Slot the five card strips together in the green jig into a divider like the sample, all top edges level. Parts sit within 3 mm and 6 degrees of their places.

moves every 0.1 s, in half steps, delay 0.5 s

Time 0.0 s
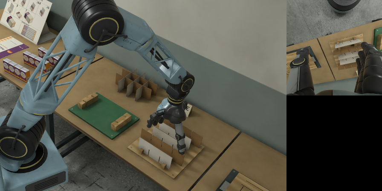C536 R549742518500600500446500584152t500408676i530590678m500590678r470590678e477598469

hold
R499500506500504500500t500503500i500497500m500497500r500497500
R498500515500508500500t500507500i500493500m500493500r500493500
R496500530502518501500t500510500i500490500m500490500r500490500
R495500545503528499500t500510499i500490499m500490499r500490499
R493500556503532499500t500509499i500490499m500490499r500490499
R491500560503534499500t500507500i500490500m500490500r500490500
R491504560502536501500t500507500i500490500m500490500r500490500
R491506560502538501500t500507500i500489500m500489500r500489500
R493510561503536499500t500507500i500489500m500489500r500489500
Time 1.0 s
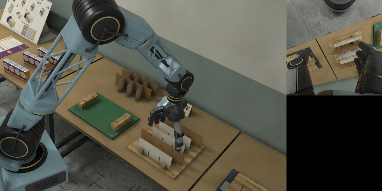C536 R548742524500600501458499591138t500418676i530579678m500579678r470579678e478598473

R491512560503536499500t500508499i500489500m500489500r500489500
R491518557503536499500t500508499i500489500m500489500r500489500
R493524556503536499500t500509500i500489500m500489500r500489500
R493530552503536499500t500509500i500489500m500489500r500489500
R494536547503536499500t500510500i500488500m500488500r500488500
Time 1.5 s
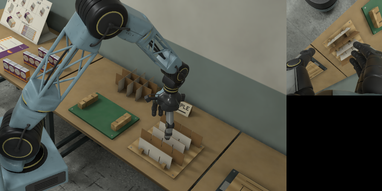C536 R546743539501600502488498599114t500428676i530564678m500564678r470564678e479599480

R493544540504536498500t500511500i500488500m500488500r500488500
R495550534504536498500t500510500i500488500m500488500r500488500
R494552527504536500500t500510500i500489500m500489500r500489500
R496556519504536500500t500511500i500489500m500489500r500489500
R499554509503532499500t500511500i500488500m500488500r500488500
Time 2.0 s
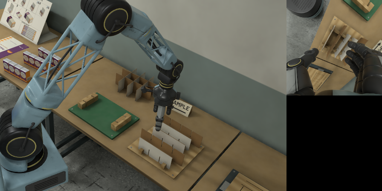C536 R544749555502600504523496597085t500439676i530548678m500548678r470548678e481602492

R500546504501526498500t500512500i500488500m500488500r500488500
R499534502501516498500t500512500i500494500m500494500r500494500
R500522500t500512500i500495500m500495500r500495500
R498510499t500512500i500496500m500496500r500496500
R498504499t500512500
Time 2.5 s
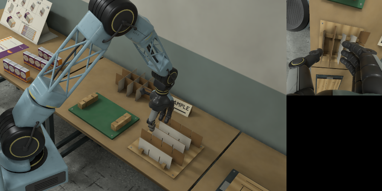C536 R543764562504600506555493583053t500454676i530530678m500530678r470530678e486608503

R500500500t500504499i500497499m500497499r500497499
Rt500512496i500493498m500493498r500493498
Rt500503500i500500501m500500501r500500501
R500506500t500501500i500501500m500501500r500501500
R500514500t500508498i500497499m500497499r500497499
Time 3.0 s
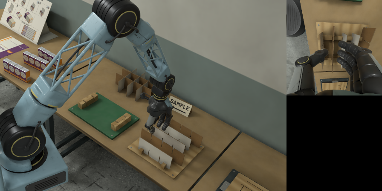C536 R543771563505600506563492578026t500471676i530520678m500520678r470520678e488612509

R500528500t500501501i500502500m500502500r500502500
R499542502
R499550502501500498500i500503501m500503501r500503501
R498550499
R498540499
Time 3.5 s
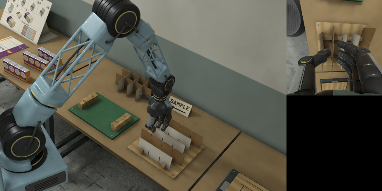C536 R543772563505600506562492578015t500478675i530517678m500517678r470517678e488612509

R500532500
R500524500
R500516500
R500508500
hold
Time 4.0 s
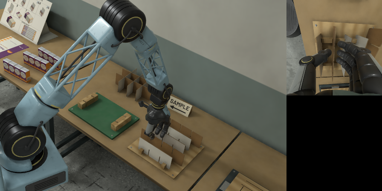C536 R543784563505600506562492578015t500480676i530518678m500518678r470518678e493618513

hold
hold
Rt500504500i500496500m500496500r500496500
Rt500505500i500495500m500495500r500495500
Rt500505500i500495500m500495500r500495500
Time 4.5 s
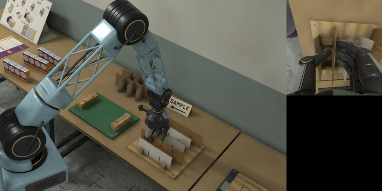C536 R543789563506600506562492578015t500480676i530518678m500518678r470518678e496622516

Rt500505500i500495500m500495500r500495500
Rt500505500i500495500m500495500r500495500
Rt500505500i500495500m500495500r500495500
Rt500502500i500495500m500495500r500495500
Rt500511494i500495497m500495497r500494497
Rt500522487i500489494m500489494r500489494
Rt500530482i500486492m500486492r500486492
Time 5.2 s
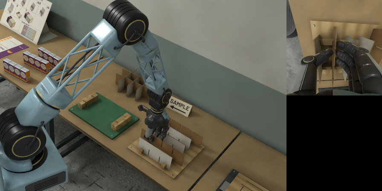C536 R543788563506600506562491578003t500486676i530512678m500512678r470512678e496622516

R500494500t500528484
R500484500
R500466500r500485494
R500448500
R495430501
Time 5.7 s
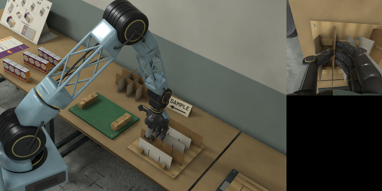C536 R543788563506600506562491578000t500488675i530509677m500509678r470509678e496622516

R488414509
R467418525
R444432542500500500500
R430456554
R421478561498500499500
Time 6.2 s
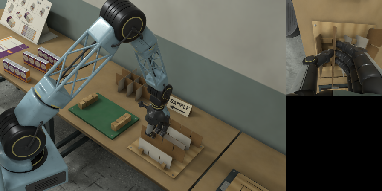C536 R543782563506600507562491578000t500489675i530509677m500509677r470509678e493618513

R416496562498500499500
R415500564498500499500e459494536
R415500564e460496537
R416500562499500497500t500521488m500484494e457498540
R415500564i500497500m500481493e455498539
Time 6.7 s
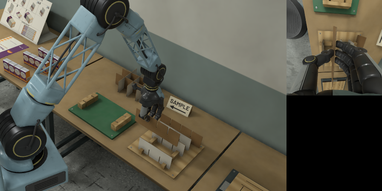C536 R532762571506600507562491578000t500489675i530509677m500509677r470509678e478606511

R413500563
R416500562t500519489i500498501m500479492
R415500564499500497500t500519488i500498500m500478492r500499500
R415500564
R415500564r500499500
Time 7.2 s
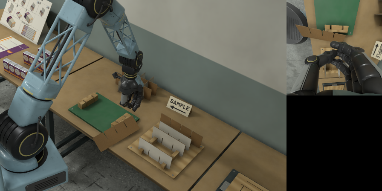C536 R508762588508599506562490578000t500498671i530496671m500513678r470495672e465604522

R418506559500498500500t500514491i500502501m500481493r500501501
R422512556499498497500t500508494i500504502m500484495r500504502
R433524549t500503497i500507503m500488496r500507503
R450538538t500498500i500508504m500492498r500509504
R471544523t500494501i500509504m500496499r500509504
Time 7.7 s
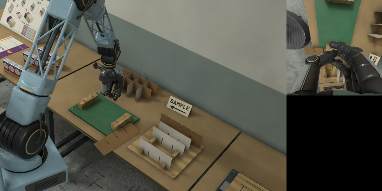C536 R485762606510599505562490578000t500498672i530494672m500514679r470494671e452605532

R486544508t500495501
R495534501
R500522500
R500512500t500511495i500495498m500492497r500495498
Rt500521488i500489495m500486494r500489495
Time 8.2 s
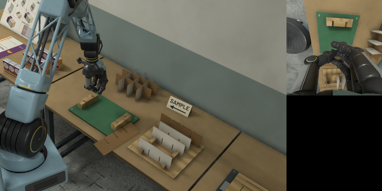C536 R465767620512599504562490578000t500495673i530500675m500513679r470500674e442611544

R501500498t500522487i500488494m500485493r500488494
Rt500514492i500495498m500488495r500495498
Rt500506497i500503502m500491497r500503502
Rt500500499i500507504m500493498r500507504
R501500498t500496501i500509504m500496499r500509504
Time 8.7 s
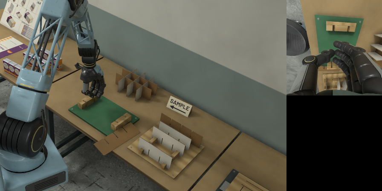C536 R463775621511599505562489578000t500491673i530505677m500510678r470505677e442615550

R504500489500494500500t500482504i500521505m500511502r500521505
R508500477500486500500t500457505i500540505m500536503r500537505
R514500460502476501500t500453503i500544502m500541501r500550501
R519502446503468502500t500458500i500540498m500538498
R523502439503466502500t500474498r500525498
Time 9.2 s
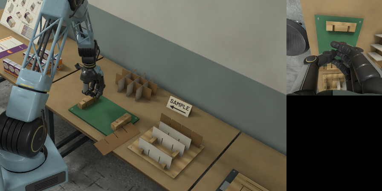C536 R463776621511599505562489578000t500495672i530499675m500512679r470499674e442615550

R524502438503464502500
R522504437503462502500t500495499i500505499m500503498
R523504435502462504500i500502500m500500499
R525506436502462504500
R524506438503462502500
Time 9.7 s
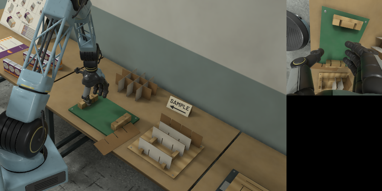C536 R467776611510599508544488589087t500445676i530551679m500555680r470552679e449611542

R523508440503464502500
R523508439502466504500t500500501
R523510439501464503500t500501501m500499500
R524512438502462501500e558506448
R521514439503464502500e559510446
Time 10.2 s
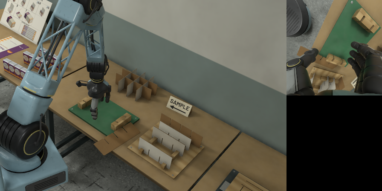C536 R473777596505599513514486598100t500437675i530559678m500561678r470559679e460608532

R521516438502464504500e564514440
R523520440502462504500e567520439
R522524441503462502500e568526442
R519530446503464502500e567532448
R514536451502466504500
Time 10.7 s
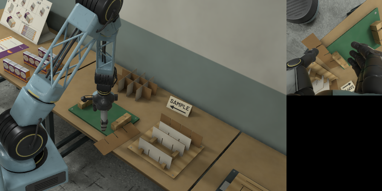C536 R480780579499599516478484596099t500438676i530559678m500560678r470559679e476608518

R509540464501468503500
R506538478502474501500
R501530491502482501500
R499520497500490500500
R500510500500496500500
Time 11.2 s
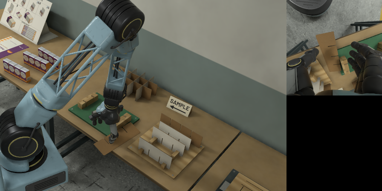C536 R485786563491598517446481582098t500438676i530559678m500560678r470559679e493614503

hold
hold
hold
R499506502t500501500i500498500m500499500r500499500
R497516501i500499500m500499500r500501500
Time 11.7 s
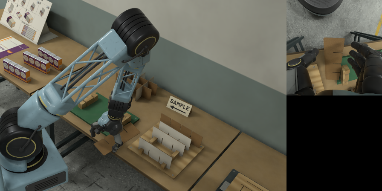C536 R487795557485598515430479568098t500438676i530559678m500560678r470559679e504622500

R496528502t500507500i500496500m500497500r500497500
R497536505t500501500i500498500m500499500r500499500
R496534507502500501500t500501500m500499500
R498528503t500509500i500495500m500495500r500496500
R497518501500500500500t500499500i500499500m500499500r500499500
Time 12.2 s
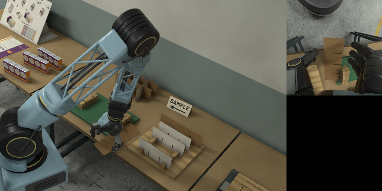C536 R487796558485598515430479568098t500438676i530559678m500560678r470559679e504623501

R496510502t500502500i500498500m500498500r500499500
R499504502t500496500i500502500m500501500
hold
hold
hold
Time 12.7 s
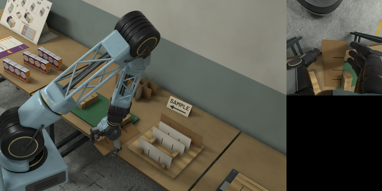C536 R486804559485597516430478568092t500442676i530556678m500557678r470557679e506629509

R501500498t500501500i500498500m500498500r500499500
R502500497t500505500i500495500m500495500r500496500
Ri500495500
Ri500495500m500495500r500496500
Rt500504500i500495500m500495500r500495500
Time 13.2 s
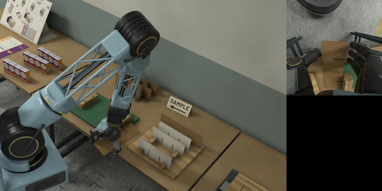C536 R486806559485598516430478568092t500442676i530556678m500556678r470556679e506629511

Rt500504500i500495500m500495500
R500496500t500504500i500495500m500495500r500495500
R501492498t500499500i500495500m500495500r500495500
R504486498i500501500m500501500r500500499
R504478498t500507500i500498500m500498500r500498500
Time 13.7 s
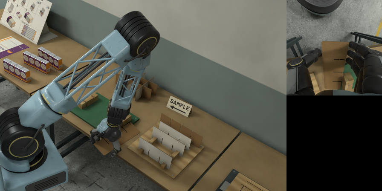C536 R486806559485598516430478568083t500445676i530551678m500552678r470552678e506629511

R501468498497500498500t500514498i500496499m500496499r500496499
R501462498492500493500t500518497i500492499m500492499r500493499
R499458502490500490500t500516498i500491499m500491499r500492499
R498456503490500490500t500516498i500489499m500489499r500490499
R496458502491500492500
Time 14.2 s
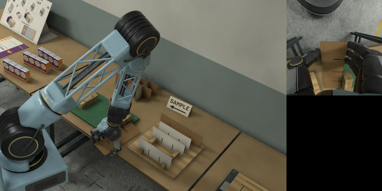C536 R486803559485598516430478568078t500446676i530547678m500547678r470548678e506627507

R497466501492500493500
R499478502493500496500
R499486502495498497500
R500494500
hold
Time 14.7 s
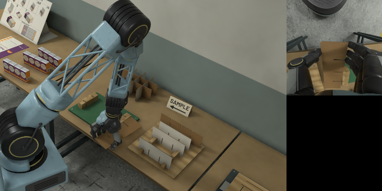C536 R486793559491599510429487569074t500450676i530547678m500547678r470548678e496618509

hold
hold
R494498503
R485496510500496500500
R471496518501490498500
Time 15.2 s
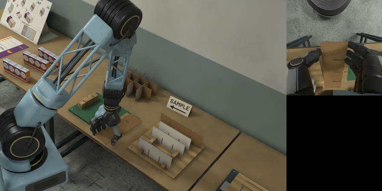C536 R486788559495600505428493569074t500449676i530546678m500547678r470548678e490613509

R460498526501486498500
R444500533499484497500
R433500540499480497500
R422498548499476497500
R418498550499474497500
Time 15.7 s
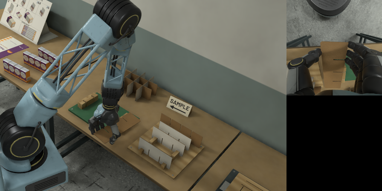C536 R484787560495600505426493567074t500449676i530546678m500547678r470548678e489613510

R417500552500474500500
R416500551500474500500
R418500550501474498500
R417500552501474498500
R417500549501474498500e470514545
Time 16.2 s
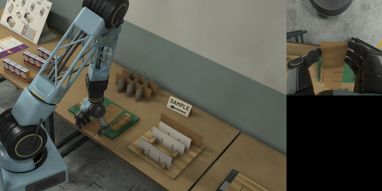C536 R466787571497600504415495552074t500449676i530546678m500547678r470548678e479612522

R418500550501474498500
R418500550501474498500
R417502549501474498500
R422512548501476498500
R429524543501476498500
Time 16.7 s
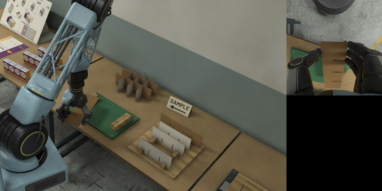C536 R443787585498600503405497530074t500449676i530546678m500547678r470548678e468614536

R450542531501480498500
R469552517500484500500
R487550506502490501500
R497542501
R498528499
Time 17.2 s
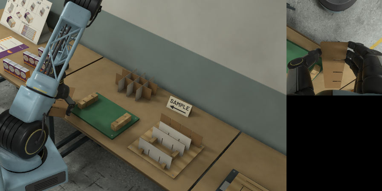C536 R421789598499600502400499506074t500449676i530546678m500547678r470548678e459620548

R500516500
R502508501
hold
hold
hold
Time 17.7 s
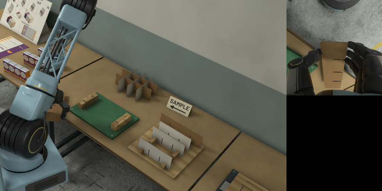C536 R415802601499600502400499495074t500449676i530546678m500547678r470548678e453630561

R502508501498500499500
R502516504
R502518504
R500514500501500498500
R500510500
R500508500
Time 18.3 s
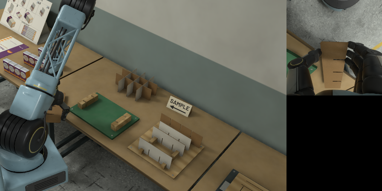C536 R415803602499600503400500496074t500449676i530546678m500547678r470548678e452632563

hold
hold
hold
Rt500508500i500495500m500495500r500495500
Rt500499500i500499500m500499500r500499500
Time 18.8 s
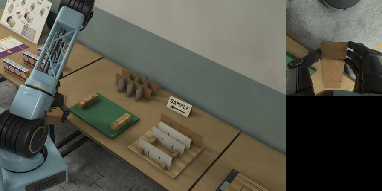C536 R415807602500600502400501496074t500449676i530546678m500547678r470548678e450634565

Ri500501500m500501500r500501500
Rr500501500
Rt500501500i500501500m500501500r500502500
Rt500499500i500502500m500502500
Rt500496500i500506500m500506500r500505500
Rt500493500i500508500m500508500r500506500
Rt500495500i500506500m500506500
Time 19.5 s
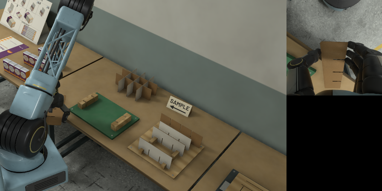C536 R415808602501600502400501496078t500447676i530548678m500548678r470549678e449634566

Rt500498500
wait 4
R500496500
R500490500
R500482500
R501472498
R501468498
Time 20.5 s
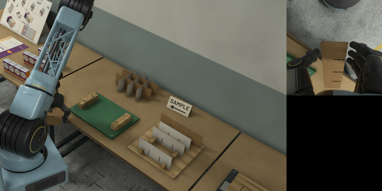C536 R415808602501600502400501496091t500442676i530555678m500556678r470555678e449634566

R500474500
R500486500
hold
hold
hold
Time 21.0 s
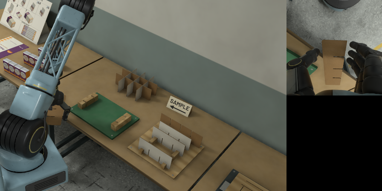C536 R416802602501600503400501496091t500442676i530555678m500556678r470555678e451631562

R492498502500500488500t500504500i500496500m500497500r500496500e476502509
R484498504500500477500t500507500i500493500m500493500r500493500
R477498508499500469500t500510500i500490500m500490500r500490500
R479496509501500466500t500511500i500489500m500489500r500489500
R479496509502500464500t500512500i500489500m500489500r500489500
R476498509503500463500t500512500i500488500m500488500r500489500
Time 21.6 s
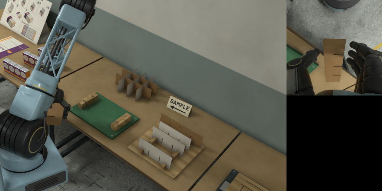C536 R415800602501600502400501496091t500442676i530555678m500556678r470555678e452630561

R476500509501500462500t500512500i500488500m500488500r500488500
R476500509501500462500t500512500i500488500m500488500r500488500
R477502508502500460500t500512500i500489500m500488500r500488500
R476502509502500460500t500507500i500495500m500495500r500495500
R476504509502500460500t500505500i500496500m500495500r500496500
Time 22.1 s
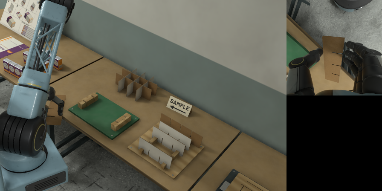C536 R411799604526596503404527496066t500454676i530542678m500543678r470542678e429630566

R476506509502500460500i500499500m500498500r500499500
R478508510502500460500t500507498i500496499m500495499r500495499e415570523
R479508509501500462500t500502500i500499500m500499500r500499500
R482512508500500461500t500504498i500498499m500497499r500498499
R480514507502500460500t500500501i500500501m500501500r500501500
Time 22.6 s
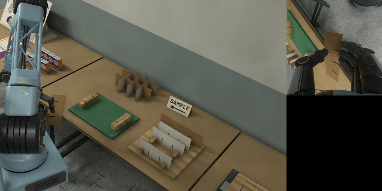C536 R405799607558582504418558497033t500470676i530526678m500526678r470526678e403639573

R480518507502498460500
R483520506501498462500t500499501
R488522505501500462500
R492524502501500462500
R496522502502498464500
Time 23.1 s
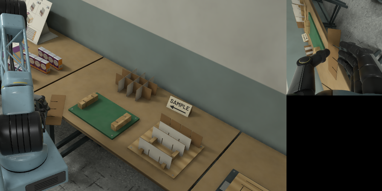C536 R400801609582557504443582498025t500475675i530523678m500523678r470523678e381657578

R498518499503498471500
R499512497501498482500
hold
hold
R500500500
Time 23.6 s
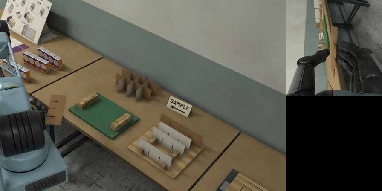C536 R396805611597525504475597500026t500475676i530524679m500524678r470524678e362682578

Rt500501500i500498499
R507500500t500504500i500495499m500497500r500497500
R516502500t500505500m500496500r500496500
R527502502i500497500m500496500
R534504501499500497500t500503499i500499500m500499500r500499500
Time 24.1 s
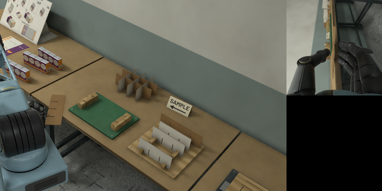C536 R396808611599511505489599500026t500475676i530524679m500524678r470524678e356693577

R534504501t500501500i500501500
R530504501i500501500
R521502500t500505498i500497499m500497499r500498499
R513502501t500510497i500494499m500495499r500495499
R506500501t500510497m500495499r500495499
Rt500496502i500502501m500501501r500500501
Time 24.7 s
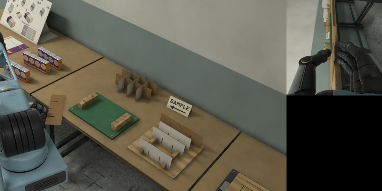C536 R401808612599510506490600500018t500479676i530519678m500520678r470520678e358694578

Rm500502501
hold
Rt500499500i500500501
Rt500504500i500496500m500496500r500496500
R501500498t500505500i500495500
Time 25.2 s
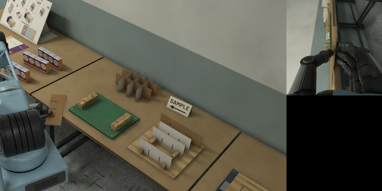C536 R406809612599509505491600500007t500487673i530515677m500516677r470517677e360694580

Ri500494499m500495500r500495500
Rt500505500i500495500m500495500r500495500
Rt500505500i500495500m500496500r500495500
Rt500505500i500495500m500495500r500495500
Rt500499500i500500499m500495500r500495500
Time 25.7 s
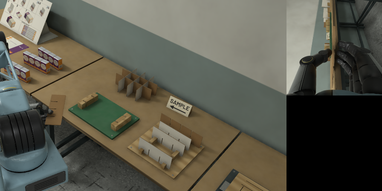C536 R406809612599509505491600500013t500482676i530517678m500518678r470518678e360694579

Rt500508497i500496498m500497499r500497499
Rt500519490i500490496m500492496r500492496
Rt500530483i500485493m500487493r500487493
Rt500530483i500484493m500486493r500486493
Ri500484493m500486493r500486493
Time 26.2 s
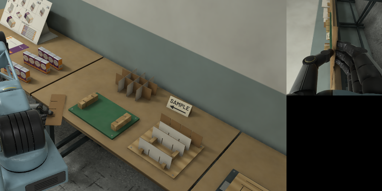C536 R406809612599509505491600500000t500487677i530511679m500510678r470510678e360694579

R500496500
R500490500
R500482500
R500474500
R504466505e511474502
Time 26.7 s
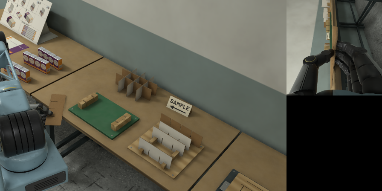C536 R406809612599509505491600500000t500489675i530510678m500509677r470508677e360694580

R508462509
R512470511
R509482512
R506492506
hold
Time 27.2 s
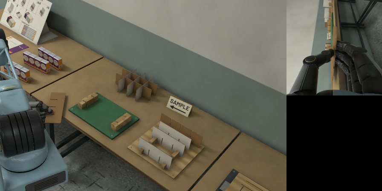C536 R406805612599509506491600500000t500489675i530510678m500509677r470509677e360690579

hold
hold
R502494501501504503500
R502486504500510507500
R504476505500518512500
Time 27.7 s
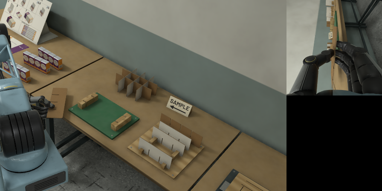C536 R408799615599510505490600500000t500489675i530510678m500509677r470509677e363685579

R506468506502526517500
R512464507504530521500
R517464507504530521500
R519466506504530521500
R521466507506532522500
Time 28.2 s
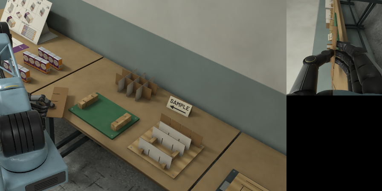C536 R408797615599513500487599501000t500489675i530510678m500509677r470509677e365683580

R526468508509532521500
R529468505510532519500
R531470506510532519500
R533472507511532520500
R534474506512532519500
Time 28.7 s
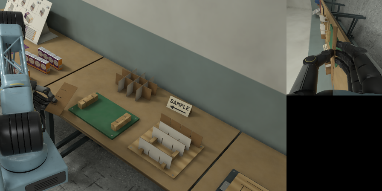C536 R412788616592532475470595510000t500489675i530510678m500509677r470509677e379670582

R536474505513532517500
R538476506514530515500
R541478505514530515500
R542478503516532516500
R542480503517532514500
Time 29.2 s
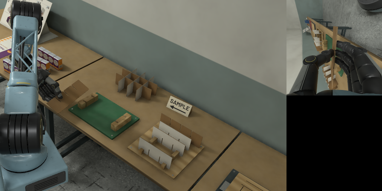C536 R420780617571553453458585531000t500489675i530510678m500509677r470509677e401656582

R542482503518530513500
R540484502518530513500
R542484503519532511500
R542484503520532509500
R542488503521530507500
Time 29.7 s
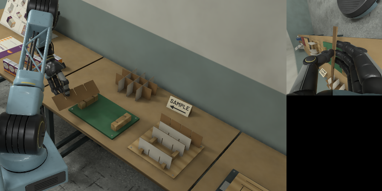C536 R431775619547569445459572555000t500489675i530510678m500509677r470509677e419646578

R541490501521530507500
R541492501521530507500
R540492502522530506500
R537494500521530503500
R537494500522532501500
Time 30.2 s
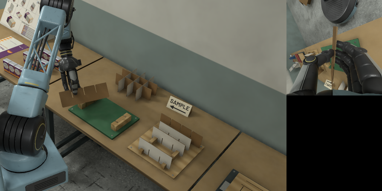C536 R440772620526581448470558575000t500489675i530510678m500509677r470509677e431639573

R535496499522532501500
R533498498523530500500
R531500499522530499500
R529502498521530496500
R528504500522530494500
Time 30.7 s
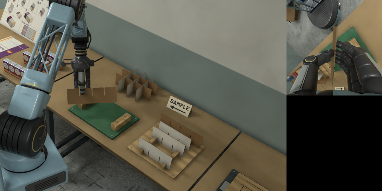C536 R451770621508592462495539592000t500489675i530510678m500509677r470509677e444629562

R522506499522530494500
R520508498522530494500
R517510498521530491500t500528484i500485494m500485493r500484493
R515510497519530490500
R510510499518528489500
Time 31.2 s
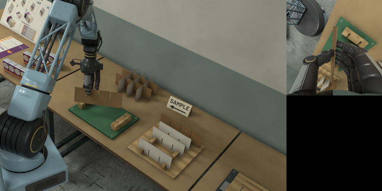C536 R459771621502598480523519595000t500489675i530510678m500509677r470509677e447621555

R508512498518526489500
R503512499515522490500
R501508498509516492500
R499506497506510494500
hold
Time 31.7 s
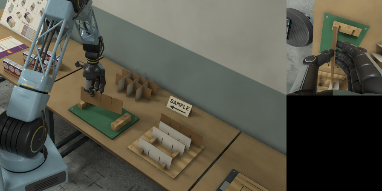C536 R464773621505600496548501588000t500489675i530510678m500509677r470509677e445617551

R500500500501502498500
hold
hold
R500508500501500498500
R498516499503498499500
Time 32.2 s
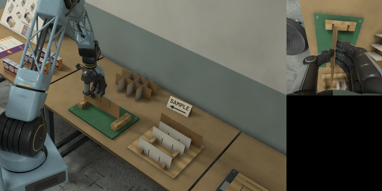C536 R465776621512599505561489578000t500489675i530510678m500509677r470509677e437616551

R498522499
R500522500
R496518502
R493510505
R496504502503500502500
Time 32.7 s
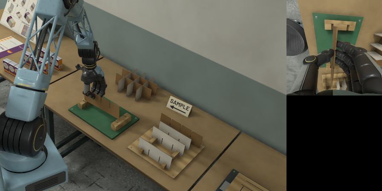C536 R465777621513599505561488578000t500489675i530510678m500509677r470509677e436616552

R503504499504500505500
R505508496506500506500
R506512494506500506500
R505518496
R504522498
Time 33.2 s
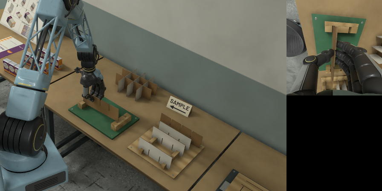C536 R463782622512599506561487579000t500489675i530509678m500509677r470509677e436619555

R501524498
R501520498
R501512498
hold
hold
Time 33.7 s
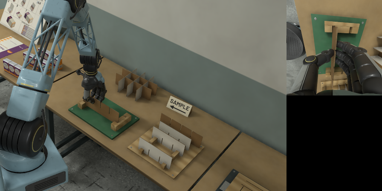C536 R464786621509599510561487578000t500489675i530509678m500509677r470509678e442620555

hold
Rt500515493i500492497m500492496r500492496
Rt500499500i500499500m500499500r500499500
Ri500501500m500501500r500501500
hold
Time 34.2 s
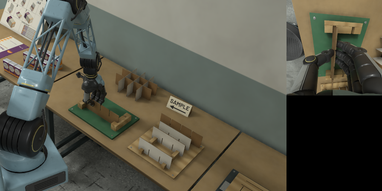C536 R465789621508599510561487578000t500489675i530510678m500509677r470509678e442622557

Rt500500499i500501500m500501500r500501500
Rt500499500i500501500m500501500r500501500
Rt500495500i500505500m500505500r500505500
Rt500492500i500508500m500508500r500508500
Ri500506500m500506500r500506500
Rt500496500
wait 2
R500494500
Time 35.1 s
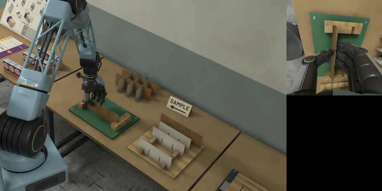C536 R465789621509599510561487578003t500486675i530513678m500512678r470512678e442622557

R500484500
R503468499
R505450499
R525442493
R554444487499502502500
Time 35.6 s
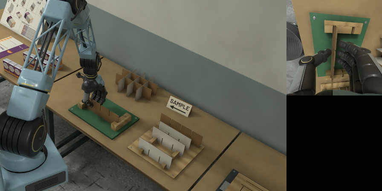C536 R465789621509599510561487578016t500480675i530519678m500518678r470518678e442622557

R581460480
R597480475
R603492474499500502500
R604498472
R605500473
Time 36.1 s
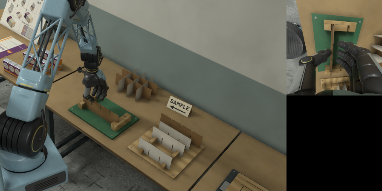C536 R467779621509599510561487578016t500480675i530519678m500518678r470518678e443616550

R604502472
R604502472499500502500
R605500473
R605500473
R603500474500502500500
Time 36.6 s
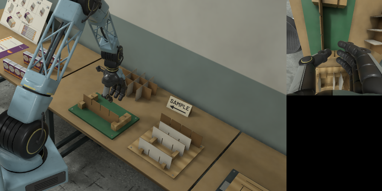C536 R492773614508599509562488578016t500479675i530519678m500518678r470518678e458614542

R603498474
R604500472
R604502472498500499500
R603504474
R602508475500500500500
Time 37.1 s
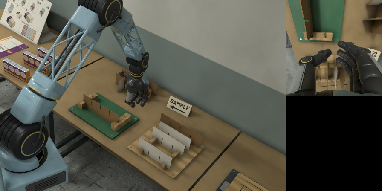C536 R521773607506599509562489578016t500479675i530519678m500518678r470518678e476619536

R596516474
R579528479500502500500
R556544486
R532550493
R512548495
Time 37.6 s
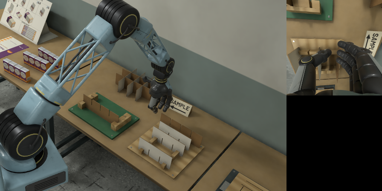C536 R552773600506600507562490578016t500479675i530519678m500518678r470518678e494629530

R501536498
R497524501
R499514502
R500506500
hold
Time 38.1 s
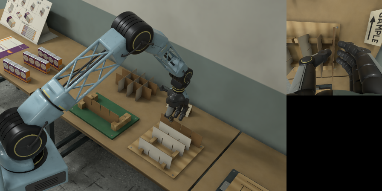C536 R569782596505600507563491577016t500479675i530519678m500518678r470518678e503639529

hold
Rt500501500i500498500m500499500r500498500
Rt500504500i500495500m500496500r500495500
Ri500495500
Rt500504500i500494500m500495500r500495500
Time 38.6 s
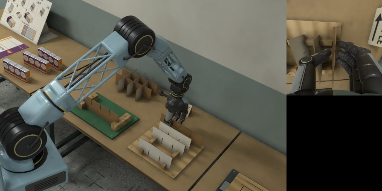C536 R569789596506600507563491577016t500479675i530519678m500518678r470518678e504642531

Rt500504500i500494500m500495500r500495500
Rt500504500i500494500m500495500r500495500
Rt500504500i500495500m500495500r500495500
Rt500501500m500495500
Rt500510496i500494497m500496498r500495497
Rt500521489i500489494m500491495r500489494
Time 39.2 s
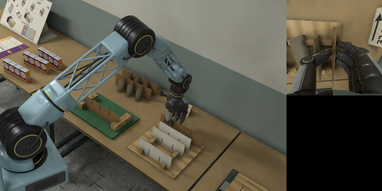C536 R569788595506600507563491577008t500483675i530513678m500514678r470513678e504642531

R500498500t500529483i500485492m500487493r500485492
R500490500
R500478500t500527485i500485493m500487494r500485493
R500458500
R497438501e487466479
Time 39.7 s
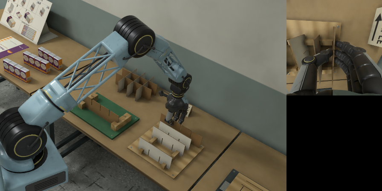C536 R569788595506600507563491577000t500486676i530508678m500508678r470508678e504642531

R488418505
R473410510
R449422521
R424444532498498499500
R409470538
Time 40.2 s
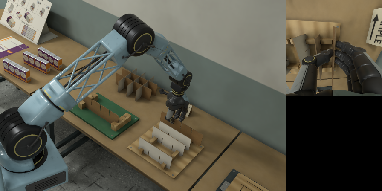C536 R569784596506600508563490577000t500488674i530507678m500508677r470508677e503639530

R403488541498500499500
R400498542
R400500542498500499500
R400498542
R400500542498500499500
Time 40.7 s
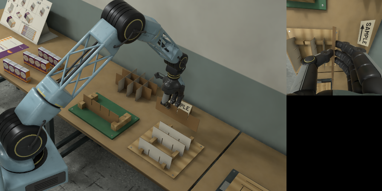C536 R558763600507599508562490577000t500488674i530507678m500508677r470508677e492625526

R400500542499500497500
R400500542
R398498541
R400498542499500497500
R400500542
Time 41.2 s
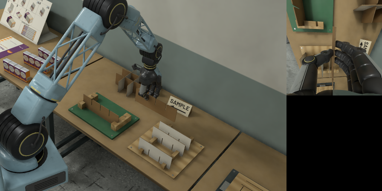C536 R528762612508599507562490578000t500488674i530507678m500508677r470508677e474617535

R400502542
R404506539498498499500
R410514536499498497500
R425530531
R446540522
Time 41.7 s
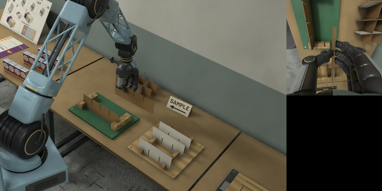C536 R503762622510599506562489578000t500488674i530507678m500508677r470508677e461615541

R472544512
R488542505
R497530501
R498520499
R498508499501500498500
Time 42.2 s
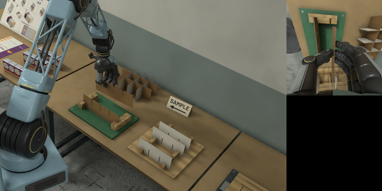C536 R477767633512599506561488578000t500488674i530507678m500508677r470508677e445618551

R501502498
hold
hold
hold
hold
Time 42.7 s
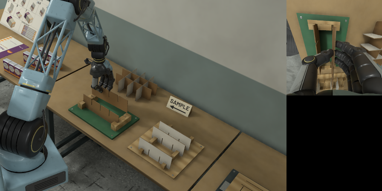C536 R474775634512599506561488578000t500488674i530507678m500508677r470508677e445621555

R502508501499502502500
R504518500
R503524499499502502500
R500522500
R496516502
R493510505
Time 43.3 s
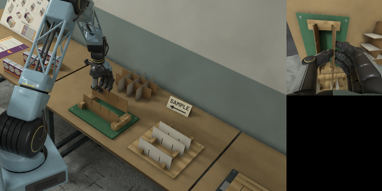C536 R474776634513599506561487578000t500488674i530507678m500508677r470508677e445621556

R496506502503500502500
R504504498504500505500
R506506494506500506500
R506510494506500506500
R503518495
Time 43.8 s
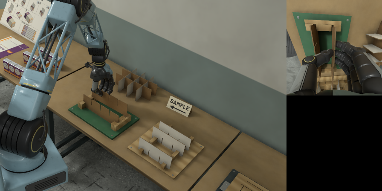C536 R474781634512599505563489577000t500488674i530507678m500508677r470508677e446625558

R504524498
R501526498
R501520498
R501510498
hold
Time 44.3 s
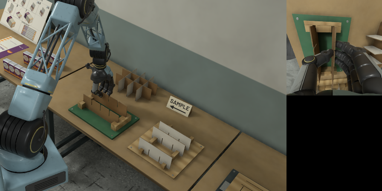C536 R474783634508599509563488577000t500488674i530507678m500508677r470508677e450625557

hold
R501500498
Rt500520490i500488495m500490496r500488495
Rt500507497i500496499m500497499r500496499
Rt500499500i500501500m500501500r500501500
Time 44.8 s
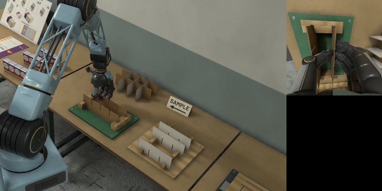C536 R474788634508599509563488577000t500488674i530507678m500508677r470508677e451628560

hold
Rm500501500
Rt500500499i500501500r500501500
Rt500497500i500503500m500503500r500503500
Rt500493500i500509500m500508500r500509500
Rt500492501m500508500r500508500
Rt500495501r500505500
R500498500t500499501
R500490500
R500478500
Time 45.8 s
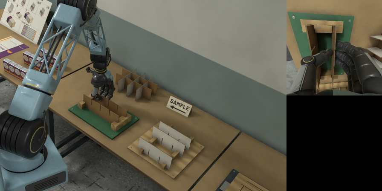C536 R475788634508599509563488577006t500483675i530512678m500513677r470513678e451628560

R504460498
R508444493
R530442476499500502500
R554450457
R574470443
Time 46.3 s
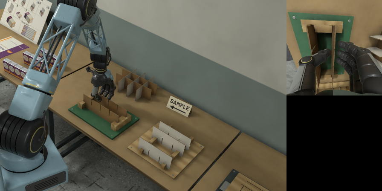C536 R475787634508599509563488577016t500479676i530518678m500518678r470518678e451628559

R581486436
R583496435
R584500433497500501500
R583500432
R582500434499498502500
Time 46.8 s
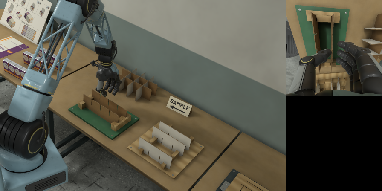C536 R483774627507599509563488577016t500479676i530518678m500518678r470518678e454619550

R584498433
R584500433
R582500434
R582500434
R584500433
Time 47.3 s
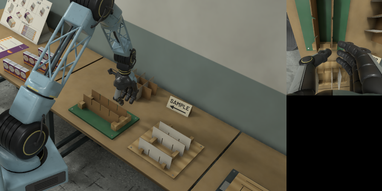C536 R506773609507599508563490577016t500479676i530518678m500518678r470518678e467616539

R584500433497500501500
R583500435
R582504437
R578514436e550518457
R572524442
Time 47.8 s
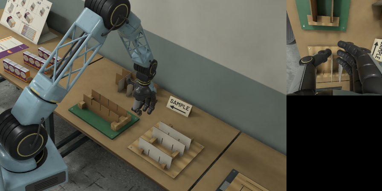C536 R529773591506599508562490577016t500479676i530518678m500518678r470518678e480616527

R554536457500500500500
R534548473
R516550488
R503544495
R498530499
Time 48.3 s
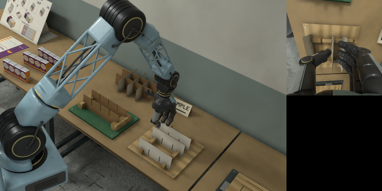C536 R552775574505600507562491578016t500479676i530518678m500518678r470518678e493619515

R500518500
hold
hold
hold
hold
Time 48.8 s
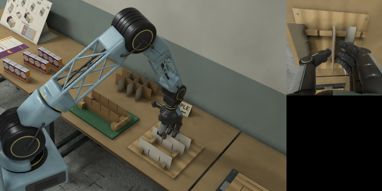C536 R558787569505600507562492578016t500479676i530518678m500518678r470518678e503628514

Rt500502500i500498500r500499500
Rt500505500i500495500m500496500r500496500
Rt500505500
Rt500505500i500495500r500496500
Rt500505500i500495500m500496500r500496500
Rt500505500i500495500m500496500r500496500
Rt500505500i500495500m500496500r500495500
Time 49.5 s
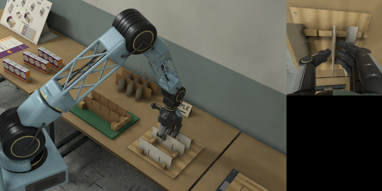C536 R558788569505600507562491578016t500480676i530518678m500518678r470518678e503629515

Rt500501500i500499500m500496500r500495500
Rt500500499m500496500r500501500
R500502500t500500499m500499500r500501499
Rt500513494i500493497m500496498r500494497
Rt500524488i500487494m500491495r500487495
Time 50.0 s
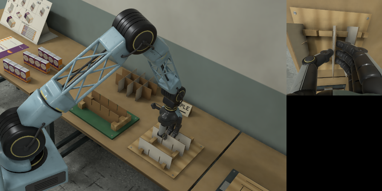C536 R558788569505600507562491578003t500487676i530511678m500513678r470512678e503629515

R498498499t500531483i500482492m500485493r500483493
R500490500
R500478500
R500460500r500483493
R498442499t500528484
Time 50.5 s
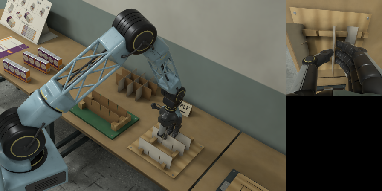C536 R558788569505600507562491578000t500488675i530509678m500510678r470510677e504629515

R494424503500498500500
R487414511500494500500
R472416521500482500500
R456430528499470502500
R440454537499464502500
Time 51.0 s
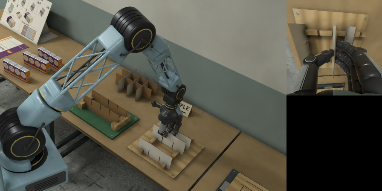C536 R558782569506600507562491578000t500490675i530509678m500509677r470509678e500624512

R428476544500464500500
R423490550502464501500
R421496549501464503500
R422500548499464502500
R421500549500462500500
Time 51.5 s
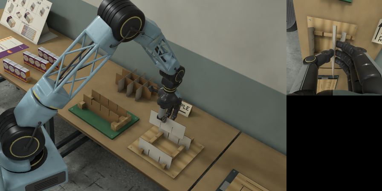C536 R552763573505600508552491585000t500489675i530509678m500509677r470509678e491614507

R421500549502462501500
R424498549502464501500
R424500549502464501500
R421500549502464501500
R421500549502464501500
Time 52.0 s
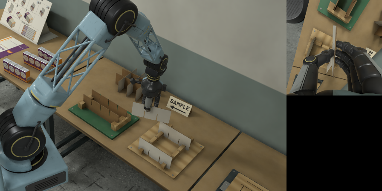C536 R531759585502600509520491598000t500489675i530509678m500509677r470509678e485611510

R424500549502464501500
R423500550501464503500
R423500550499464502500
R421500549500464500500t500528485r500482492
R421498549502464501500
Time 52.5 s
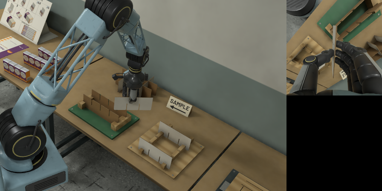C536 R507759600498600510481490598000t500489675i530509678m500509677r470509678e481611516

R425500547502464501500
R428502546502464501500
R431504544502468501500
R440506537502474501500
R457514526502480501500
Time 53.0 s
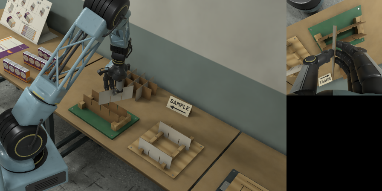C536 R488760612495600508452490587000t500489675i530509678m500509677r470509678e479613522

R471518518502484501500
R485518510502490501500
R495516501
hold
R501502498
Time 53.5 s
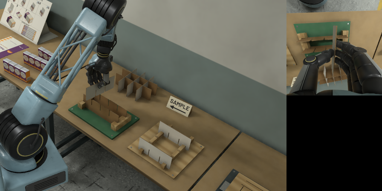C536 R468760624492599507428489568000t500489675i530509678m500509677r470509678e478617531

hold
hold
R501508498499500497500
R504516498
R501524498
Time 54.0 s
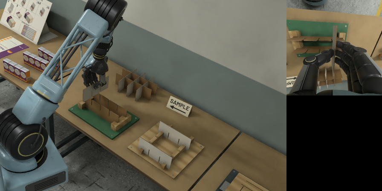C536 R464765626491599507422488562000t500489675i530509678m500509677r470509678e478620535

R501530498
R501538498
R500542500e511522518
R500536500e509520517
R500532500e505516515
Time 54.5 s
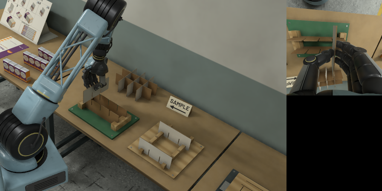C536 R465767626492599507422489562000t500489675i530509678m500509677r470509678e478621536

R498532499e503516515
R501534498t500527485m500485493r500482491e503518515
R501534498e503518515
R501532498e503516515
R501528498e502514513
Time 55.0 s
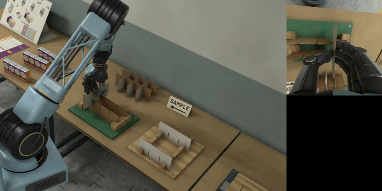C536 R465778626492599507422489562000t500489675i530509678m500509677r470509678e480627541

R501520498e501510510
R501510498e501504505
Re502500501
hold
hold
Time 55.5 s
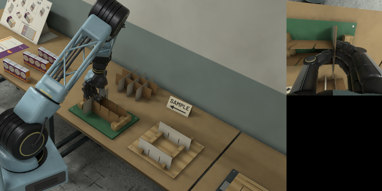C536 R465786626492599507422489562000t500489675i530509678m500509677r470509677e481631545

Rt500514494i500491497m500492497r500490496
Rt500501500i500499500m500499500r500499500
Rt500499500i500501500m500501500r500501500
hold
Rt500499499i500500499m500500499r500500499
Ri500501499m500501499r500500499
Rt500495500i500505500m500505500r500504500
Rt500491500i500509500m500509500r500508500
Rt500493500i500507500m500507500r500508500
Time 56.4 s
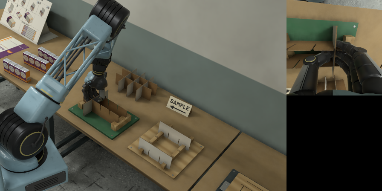C536 R465788626492599507422489562000t500488676i530511679m500511678r470511678e481632546

Ri500503499m500503500r500504500
Ri500500499m500500501
Ri500499500
R500494500
R500486500
R501470498
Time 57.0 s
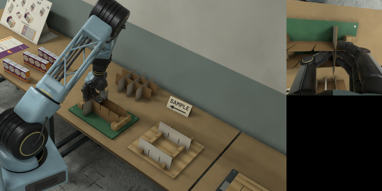C536 R465788626492599507422489562015t500481675i530519678m500519677r470518678e481632546

R502454497
R513446485500508500500
R531446467500522500500
R547456451500532500500
R555474440499536502500
R562490436497536501500
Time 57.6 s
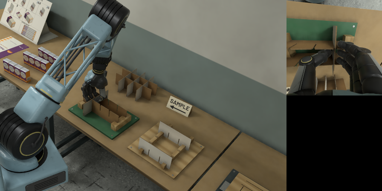C536 R465785626492599507422489562016t500479675i530518678m500519678r470519678e481630545

R566498434497536501500
R561500434498536499500
R561500434498536499500
R560500435500536500500
R561500434499536502500
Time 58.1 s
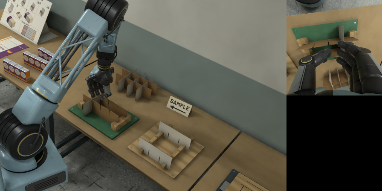C536 R474773616494599509437489577016t500479675i530518678m500519678r470519678e480619532

R564500433497536501500
R563500435498536499500
R560500435498536499500
R561500434498536499500
R563500435498536499500
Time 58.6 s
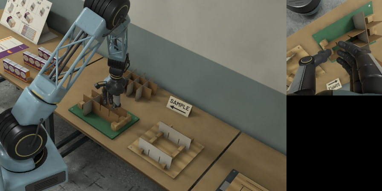C536 R491773598497599510467490594016t500479675i530518678m500519678r470519678e480613522

R563500435497536501500
R560500435499536502500
R561500434500536500500
R561500434498536499500
R561504434498534499500
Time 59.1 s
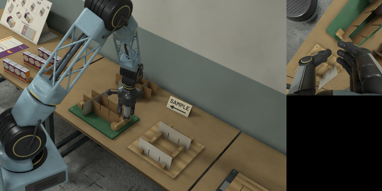C536 R509773580500600510501490600016t500479675i530518678m500519678r470519678e482610513

R560510435498534499500
R558520439498536499500
R549532450498530499500
R533546466498522499500
R518550480500512500500
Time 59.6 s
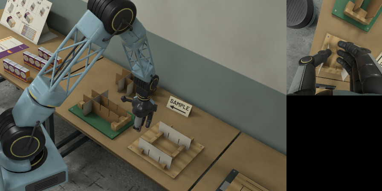C536 R526773562502600509535491593016t500479675i530518678m500519678r470519678e485609505

R504546493
R498534499
R499522502
R500514500
hold
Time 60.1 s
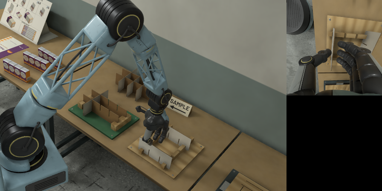C536 R540780548505600507561492579016t500479675i530518678m500519678r470519678e492613504

hold
hold
hold
Ri500499500m500498499r500499500
Rt500504500i500495500m500494499r500496500
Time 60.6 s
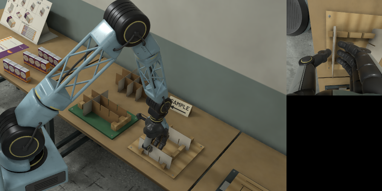C536 R541788547505600507562492578016t500479675i530518678m500519678r470519678e497618507

Rm500495500
Ri500495500m500496500r500496500
Rt500504500i500495500m500496500r500496500
Ri500495500m500495500r500496500
Rt500504500i500495500r500496500
Rt500504500i500496500m500495500r500496500
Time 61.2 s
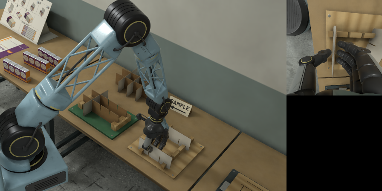C536 R541788547505600507562492578014t500480675i530517678m500517678r470518678e497618507

Rt500499500i500499500r500496500
Rt500499500i500499499m500499500r500501500
Rt500511495i500493497m500495497r500496498
Rt500523489i500488495m500490495r500490495
R500498500t500530484i500484493m500485493r500486494
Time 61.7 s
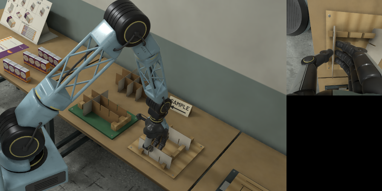C536 R541788547505600507562492578002t500485675i530510678m500510678r470512678e497618507

R500490500t500528485m500485493r500487494
R498480499i500483492m500484493r500486494
R498462499
R500444500
R495424504
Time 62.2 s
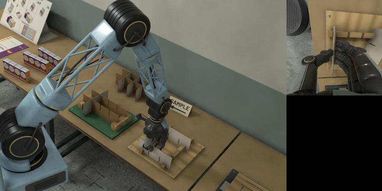C536 R541789547505600507562492578000t500487675i530508678m500508678r470509677e497618507

R489414512500496500500
R481420521500484500500
R473436531499472502500
R463456544499464502500
R456470553500462500500
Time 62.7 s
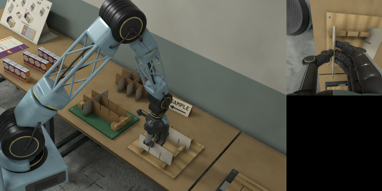C536 R541778547505600507562492578000t500488675i530508678m500508678r470509677e489610502

R451484557502464501500
R448494558502464501500
R448500558502464501500
R446500559502464501500
R447500557502464501500e506508513
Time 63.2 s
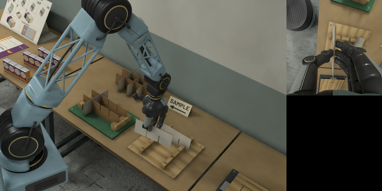C536 R534762554504600507546492588000t500488675i530508678m500508678r470509677e480603498

R449500556502464501500e506510513
R448500558502464501500e505510519
R447500560500464500500e506510522
R447500560502464501500e505512524
R449500556502464501500e505512524
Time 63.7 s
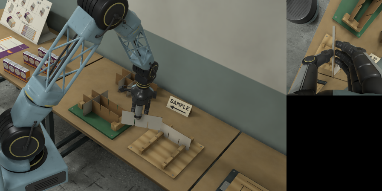C536 R520759570501600509513491599000t500488675i530508678m500508678r470509677e478603501

R448500558502464501500
R447500557502464501500
R448500558502464501500
R448498558503464499500
R447502557502466501500
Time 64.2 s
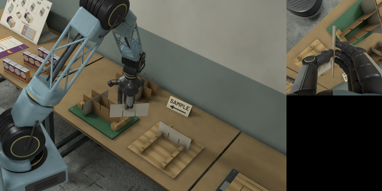C536 R505760586498600509479491597000t500488675i530508678m500508678r470509677e479606507

R448502558502466501500
R450506555502466501500
R457508547503470499500
R467516537503476499500
R479520525502482501500
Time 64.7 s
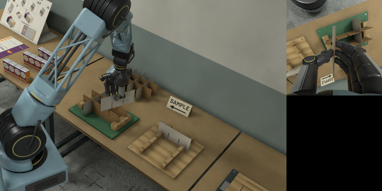C536 R489759603494599509444490582000t500488675i530508678m500508678r470509677e481611517

R490520510500490500500
R496516502
hold
hold
hold
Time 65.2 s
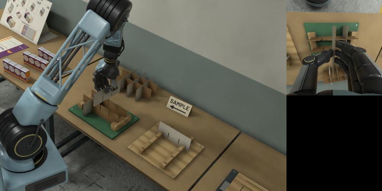C536 R478762615492599507424489564000t500488675i530508678m500508678r470509677e483617525

hold
R500506500500502500500
R501514498500504500500
R500524500
R500530500
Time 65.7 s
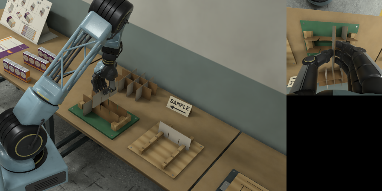C536 R477765616492599507422489562000t500488675i530508678m500508678r470509677e483618527

R500538500t500526486i500485493m500484492r500485493
R498540499
R498538499
R500532500
R501532498
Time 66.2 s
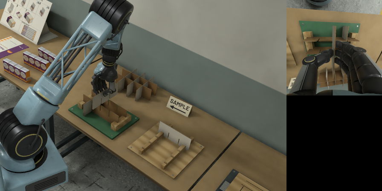C536 R477768616492599507423489563000t500488675i530508678m500508678r470509677e484619528

R499534497
R501534498
R501532498
R501528498
R501520498
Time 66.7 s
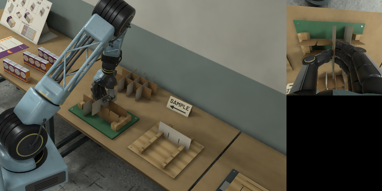C536 R477778616492599507423489563000t500488675i530508678m500508678r470509677e486625533

R501510498
hold
hold
Rt500513494i500492497m500492497r500492497
Rt500499500i500499500m500499500r500499500
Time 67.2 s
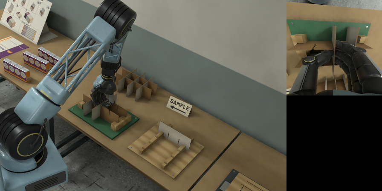C536 R477787616492599507423489563000t500488675i530508678m500508678r470509677e487629538

Ri500501500m500501500r500501500
hold
Rt500500499i500501499m500501499r500501499
Rt500499500
Rt500495500i500505500m500505500r500505500
Rt500491501i500510500m500509500r500508500
Rr500507501
Rt500496501i500504500m500504500r500504501
R500494500
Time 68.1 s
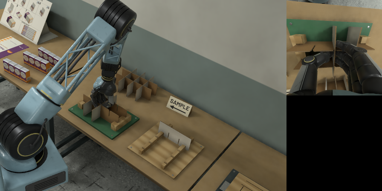C536 R477788616492599507423489563001t500486675i530510678m500511678r470511677e487630539

R500484500t500501500
R503468499t500501500
R505448499500502500500
R518442492499512502500
R543448481499526502500
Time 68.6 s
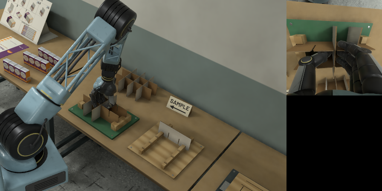C536 R477788616492599507423489563017t500478676i530519678m500519678r470519678e487630538

R564464472500534500500
R573478468500538500500
R576492468497538501500
R579498467497538501500
R579500467498538499500
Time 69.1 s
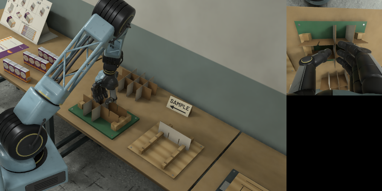C536 R480777615492599508428489568016t500479676i530519678m500519678r470519678e486624533

R579500467498538499500
R579500467500538500500
R579502467500538500500
R577500466498536499500
R576500468498536499500
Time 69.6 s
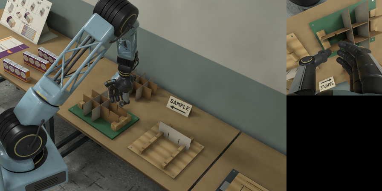C536 R501773606495599509456490589016t500479676i530519678m500519678r470519678e487620524

R576500468499538497500
R578500464499538497500
R579498467498538499500
R579500467498538499500
R578502469498538499500e519512490
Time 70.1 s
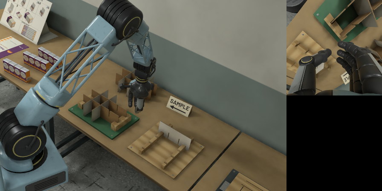C536 R522773598498600510491490599016t500479676i530519678m500519678r470519678e491620520

R576502468498538499500e521516491
R577508466498538499500e519518499
R576516468501538498500e520522505
R566528473501534498500
R550544478498528499500
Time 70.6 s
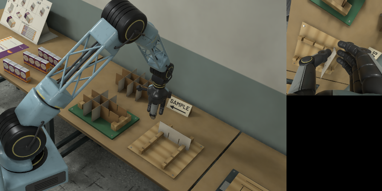C536 R544773589502600508527491596016t500479676i530519678m500519678r470519678e494622518

R531550486498518499500
R512548495499508497500
R501538498
R497526501
R500514500
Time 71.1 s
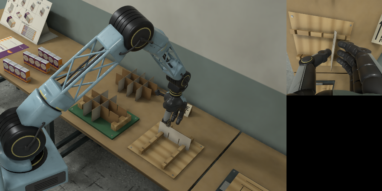C536 R564778581505600507558492581016t500479676i530519678m500519678r470519678e501628517

hold
hold
R498500499
hold
hold
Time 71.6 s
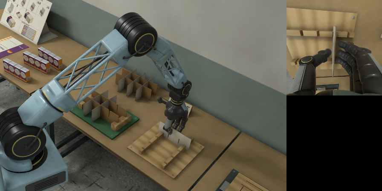C536 R567788580506600506562492578016t500479676i530519678m500519678r470519678e505635522

Rt500502500i500499500m500499500r500498500
Rt500505500i500496500m500496500r500495500
Rr500495500
Rt500505500i500496500m500496500r500495500
Rt500505500i500496500m500496500r500495500
Rt500505500i500496500m500496500r500495500
Rt500505500i500496500m500496500r500494500
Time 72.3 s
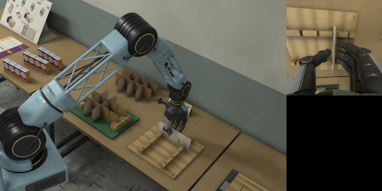C536 R567788580506600506562492578016t500480676i530518678m500519678r470519678e505635522

Rt500502500i500496500m500496500r500498500
Rt500499500i500495500m500495500r500499499
Rt500506497i500498499m500498499r500495498
Rt500518492i500493497m500493497r500489496
Rt500528485i500488494m500488494r500484494
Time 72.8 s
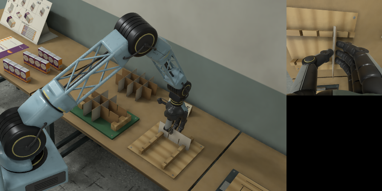C536 R567788580506600506562492578003t500487676i530513678m500513678r470511678e505635522

R500498500t500530482i500486493m500486493r500483492
R500488500i500485493m500485493r500482492
R500476500t500529483
R500458500
R500438500
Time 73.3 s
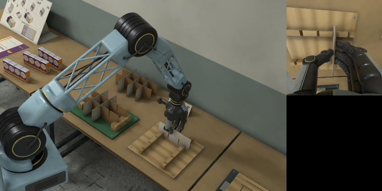C536 R566788580506600506562492578000t500488676i530510678m500510678r470509678e505635522

R492420502499498502500
R483412506501492503500
R471422511502480501500
R463440513500468500500
R450460520500462500500
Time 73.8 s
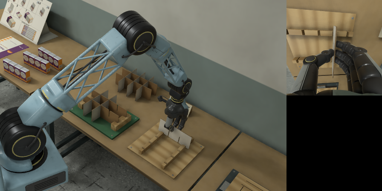C536 R567783580506600506562491578000t500489675i530509677m500509677r470509678e503632520

R440474524500460500500
R434486522500462500500
R433494524501462503500
R431498525501462503500
R433498524502462501500
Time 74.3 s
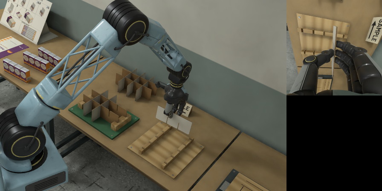C536 R560763581505600508550491586000t500489675i530509677m500509677r470509678e495620514

R431498525502462501500
R432502523502462501500
R433502524500462500500
R432498526500462500500
R432498526502462501500
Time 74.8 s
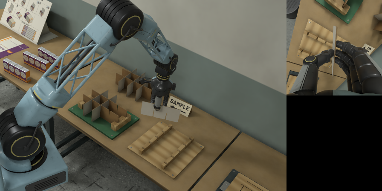C536 R543759588502600509516491598000t500489675i530509677m500509677r470509678e490615511

R433500524502462501500
R434500522502462501500
R431500525502462501500
R431500525502462501500
R433500524500462500500
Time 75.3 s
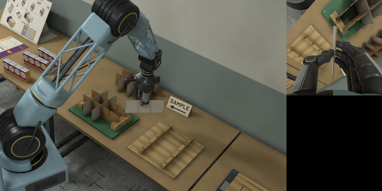C536 R524759594499600510480490597000t500489675i530509677m500509677r470509678e487613511

R433504524500462500500
R436508523501464503500
R451516518501470503500
R468522512502478501500
R483520506502488501500
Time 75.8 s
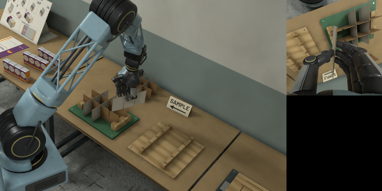C536 R505759601495599510446489583000t500489675i530509677m500509677r470509678e486612513

R493516500
R498510499500500500500
hold
hold
hold
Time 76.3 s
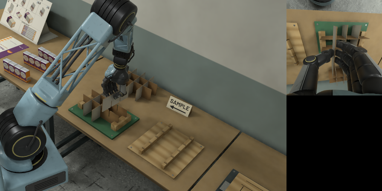C536 R490763606492599508424489563000t500489675i530509677m500509677r470509678e486615517

hold
hold
R501506498499498497500
R499514497
R498522499499498497500
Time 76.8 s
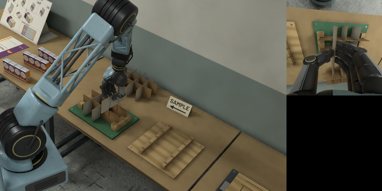C536 R489765606492599508423488562000t500489675i530509677m500509677r470509678e487616519

R501528498
R500536500
R500542500t500528484i500485493m500485493
R500538500
R500532500
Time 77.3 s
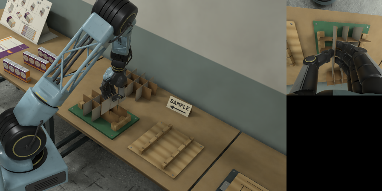C536 R489767606493599508422490561000t500489675i530509677m500509677r470509678e487616520

R498530499
R498534499
R500536500
R501534498
R501526498
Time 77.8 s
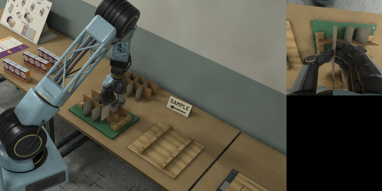C536 R489777606493599508422490561000t500489675i530509677m500509677r470509678e489621525

R501518498
hold
hold
hold
Rt500515493i500492496m500492496r500491496
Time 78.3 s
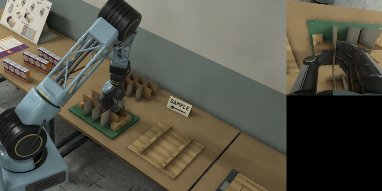C536 R489786606493599508422490561000t500489675i530509677m500509677r470509678e491626530

R500502500t500500499i500499500m500499500r500499500
Rt500499500i500501500m500501500r500501500
hold
Rt500500499i500501500m500501500r500501500
Rt500499500
Rt500495500i500505500m500505500r500505500
Rt500490500i500509500m500510500r500511499
Rt500487500i500512500m500512500r500512499
Rr500510499
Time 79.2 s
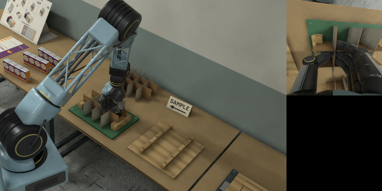C536 R489788606494599508421490561001t500487675i530512678m500511678r470511679e491627531

Ri500505500r500505500
hold
R500494500
R500488500
R501476498
R501462498
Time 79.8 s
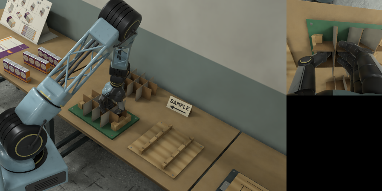C536 R489788606494599508421490561025t500475675i530524678m500523678r470524678e491628531

R499444497
R496430495
R492422486
R487424474
R481436468
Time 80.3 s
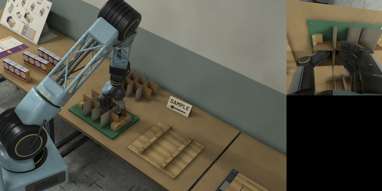C536 R489784606494599508422490561028t500473675i530525678m500524678r470524678e490624528

R481454468
R484472472499500502500
R488484481
R494492487
hold
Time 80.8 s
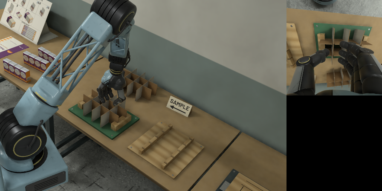C536 R487765602494599508421490561028t500473675i530525678m500524678r470524678e483612516

hold
hold
hold
hold
hold
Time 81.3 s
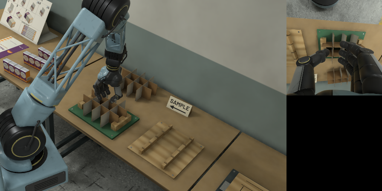C536 R484759596494599508421490561028t500473675i530525678m500524678r470524678e480608511

hold
hold
hold
hold
hold
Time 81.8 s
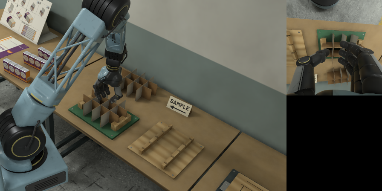C536 R484759596493599508421490561028t500473675i530525678m500524678r470524678e480608511

hold
hold
hold
hold
hold
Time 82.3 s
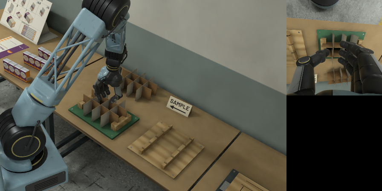C536 R484759596493599508421490561028t500473675i530525678m500524678r470524678e480608511

done
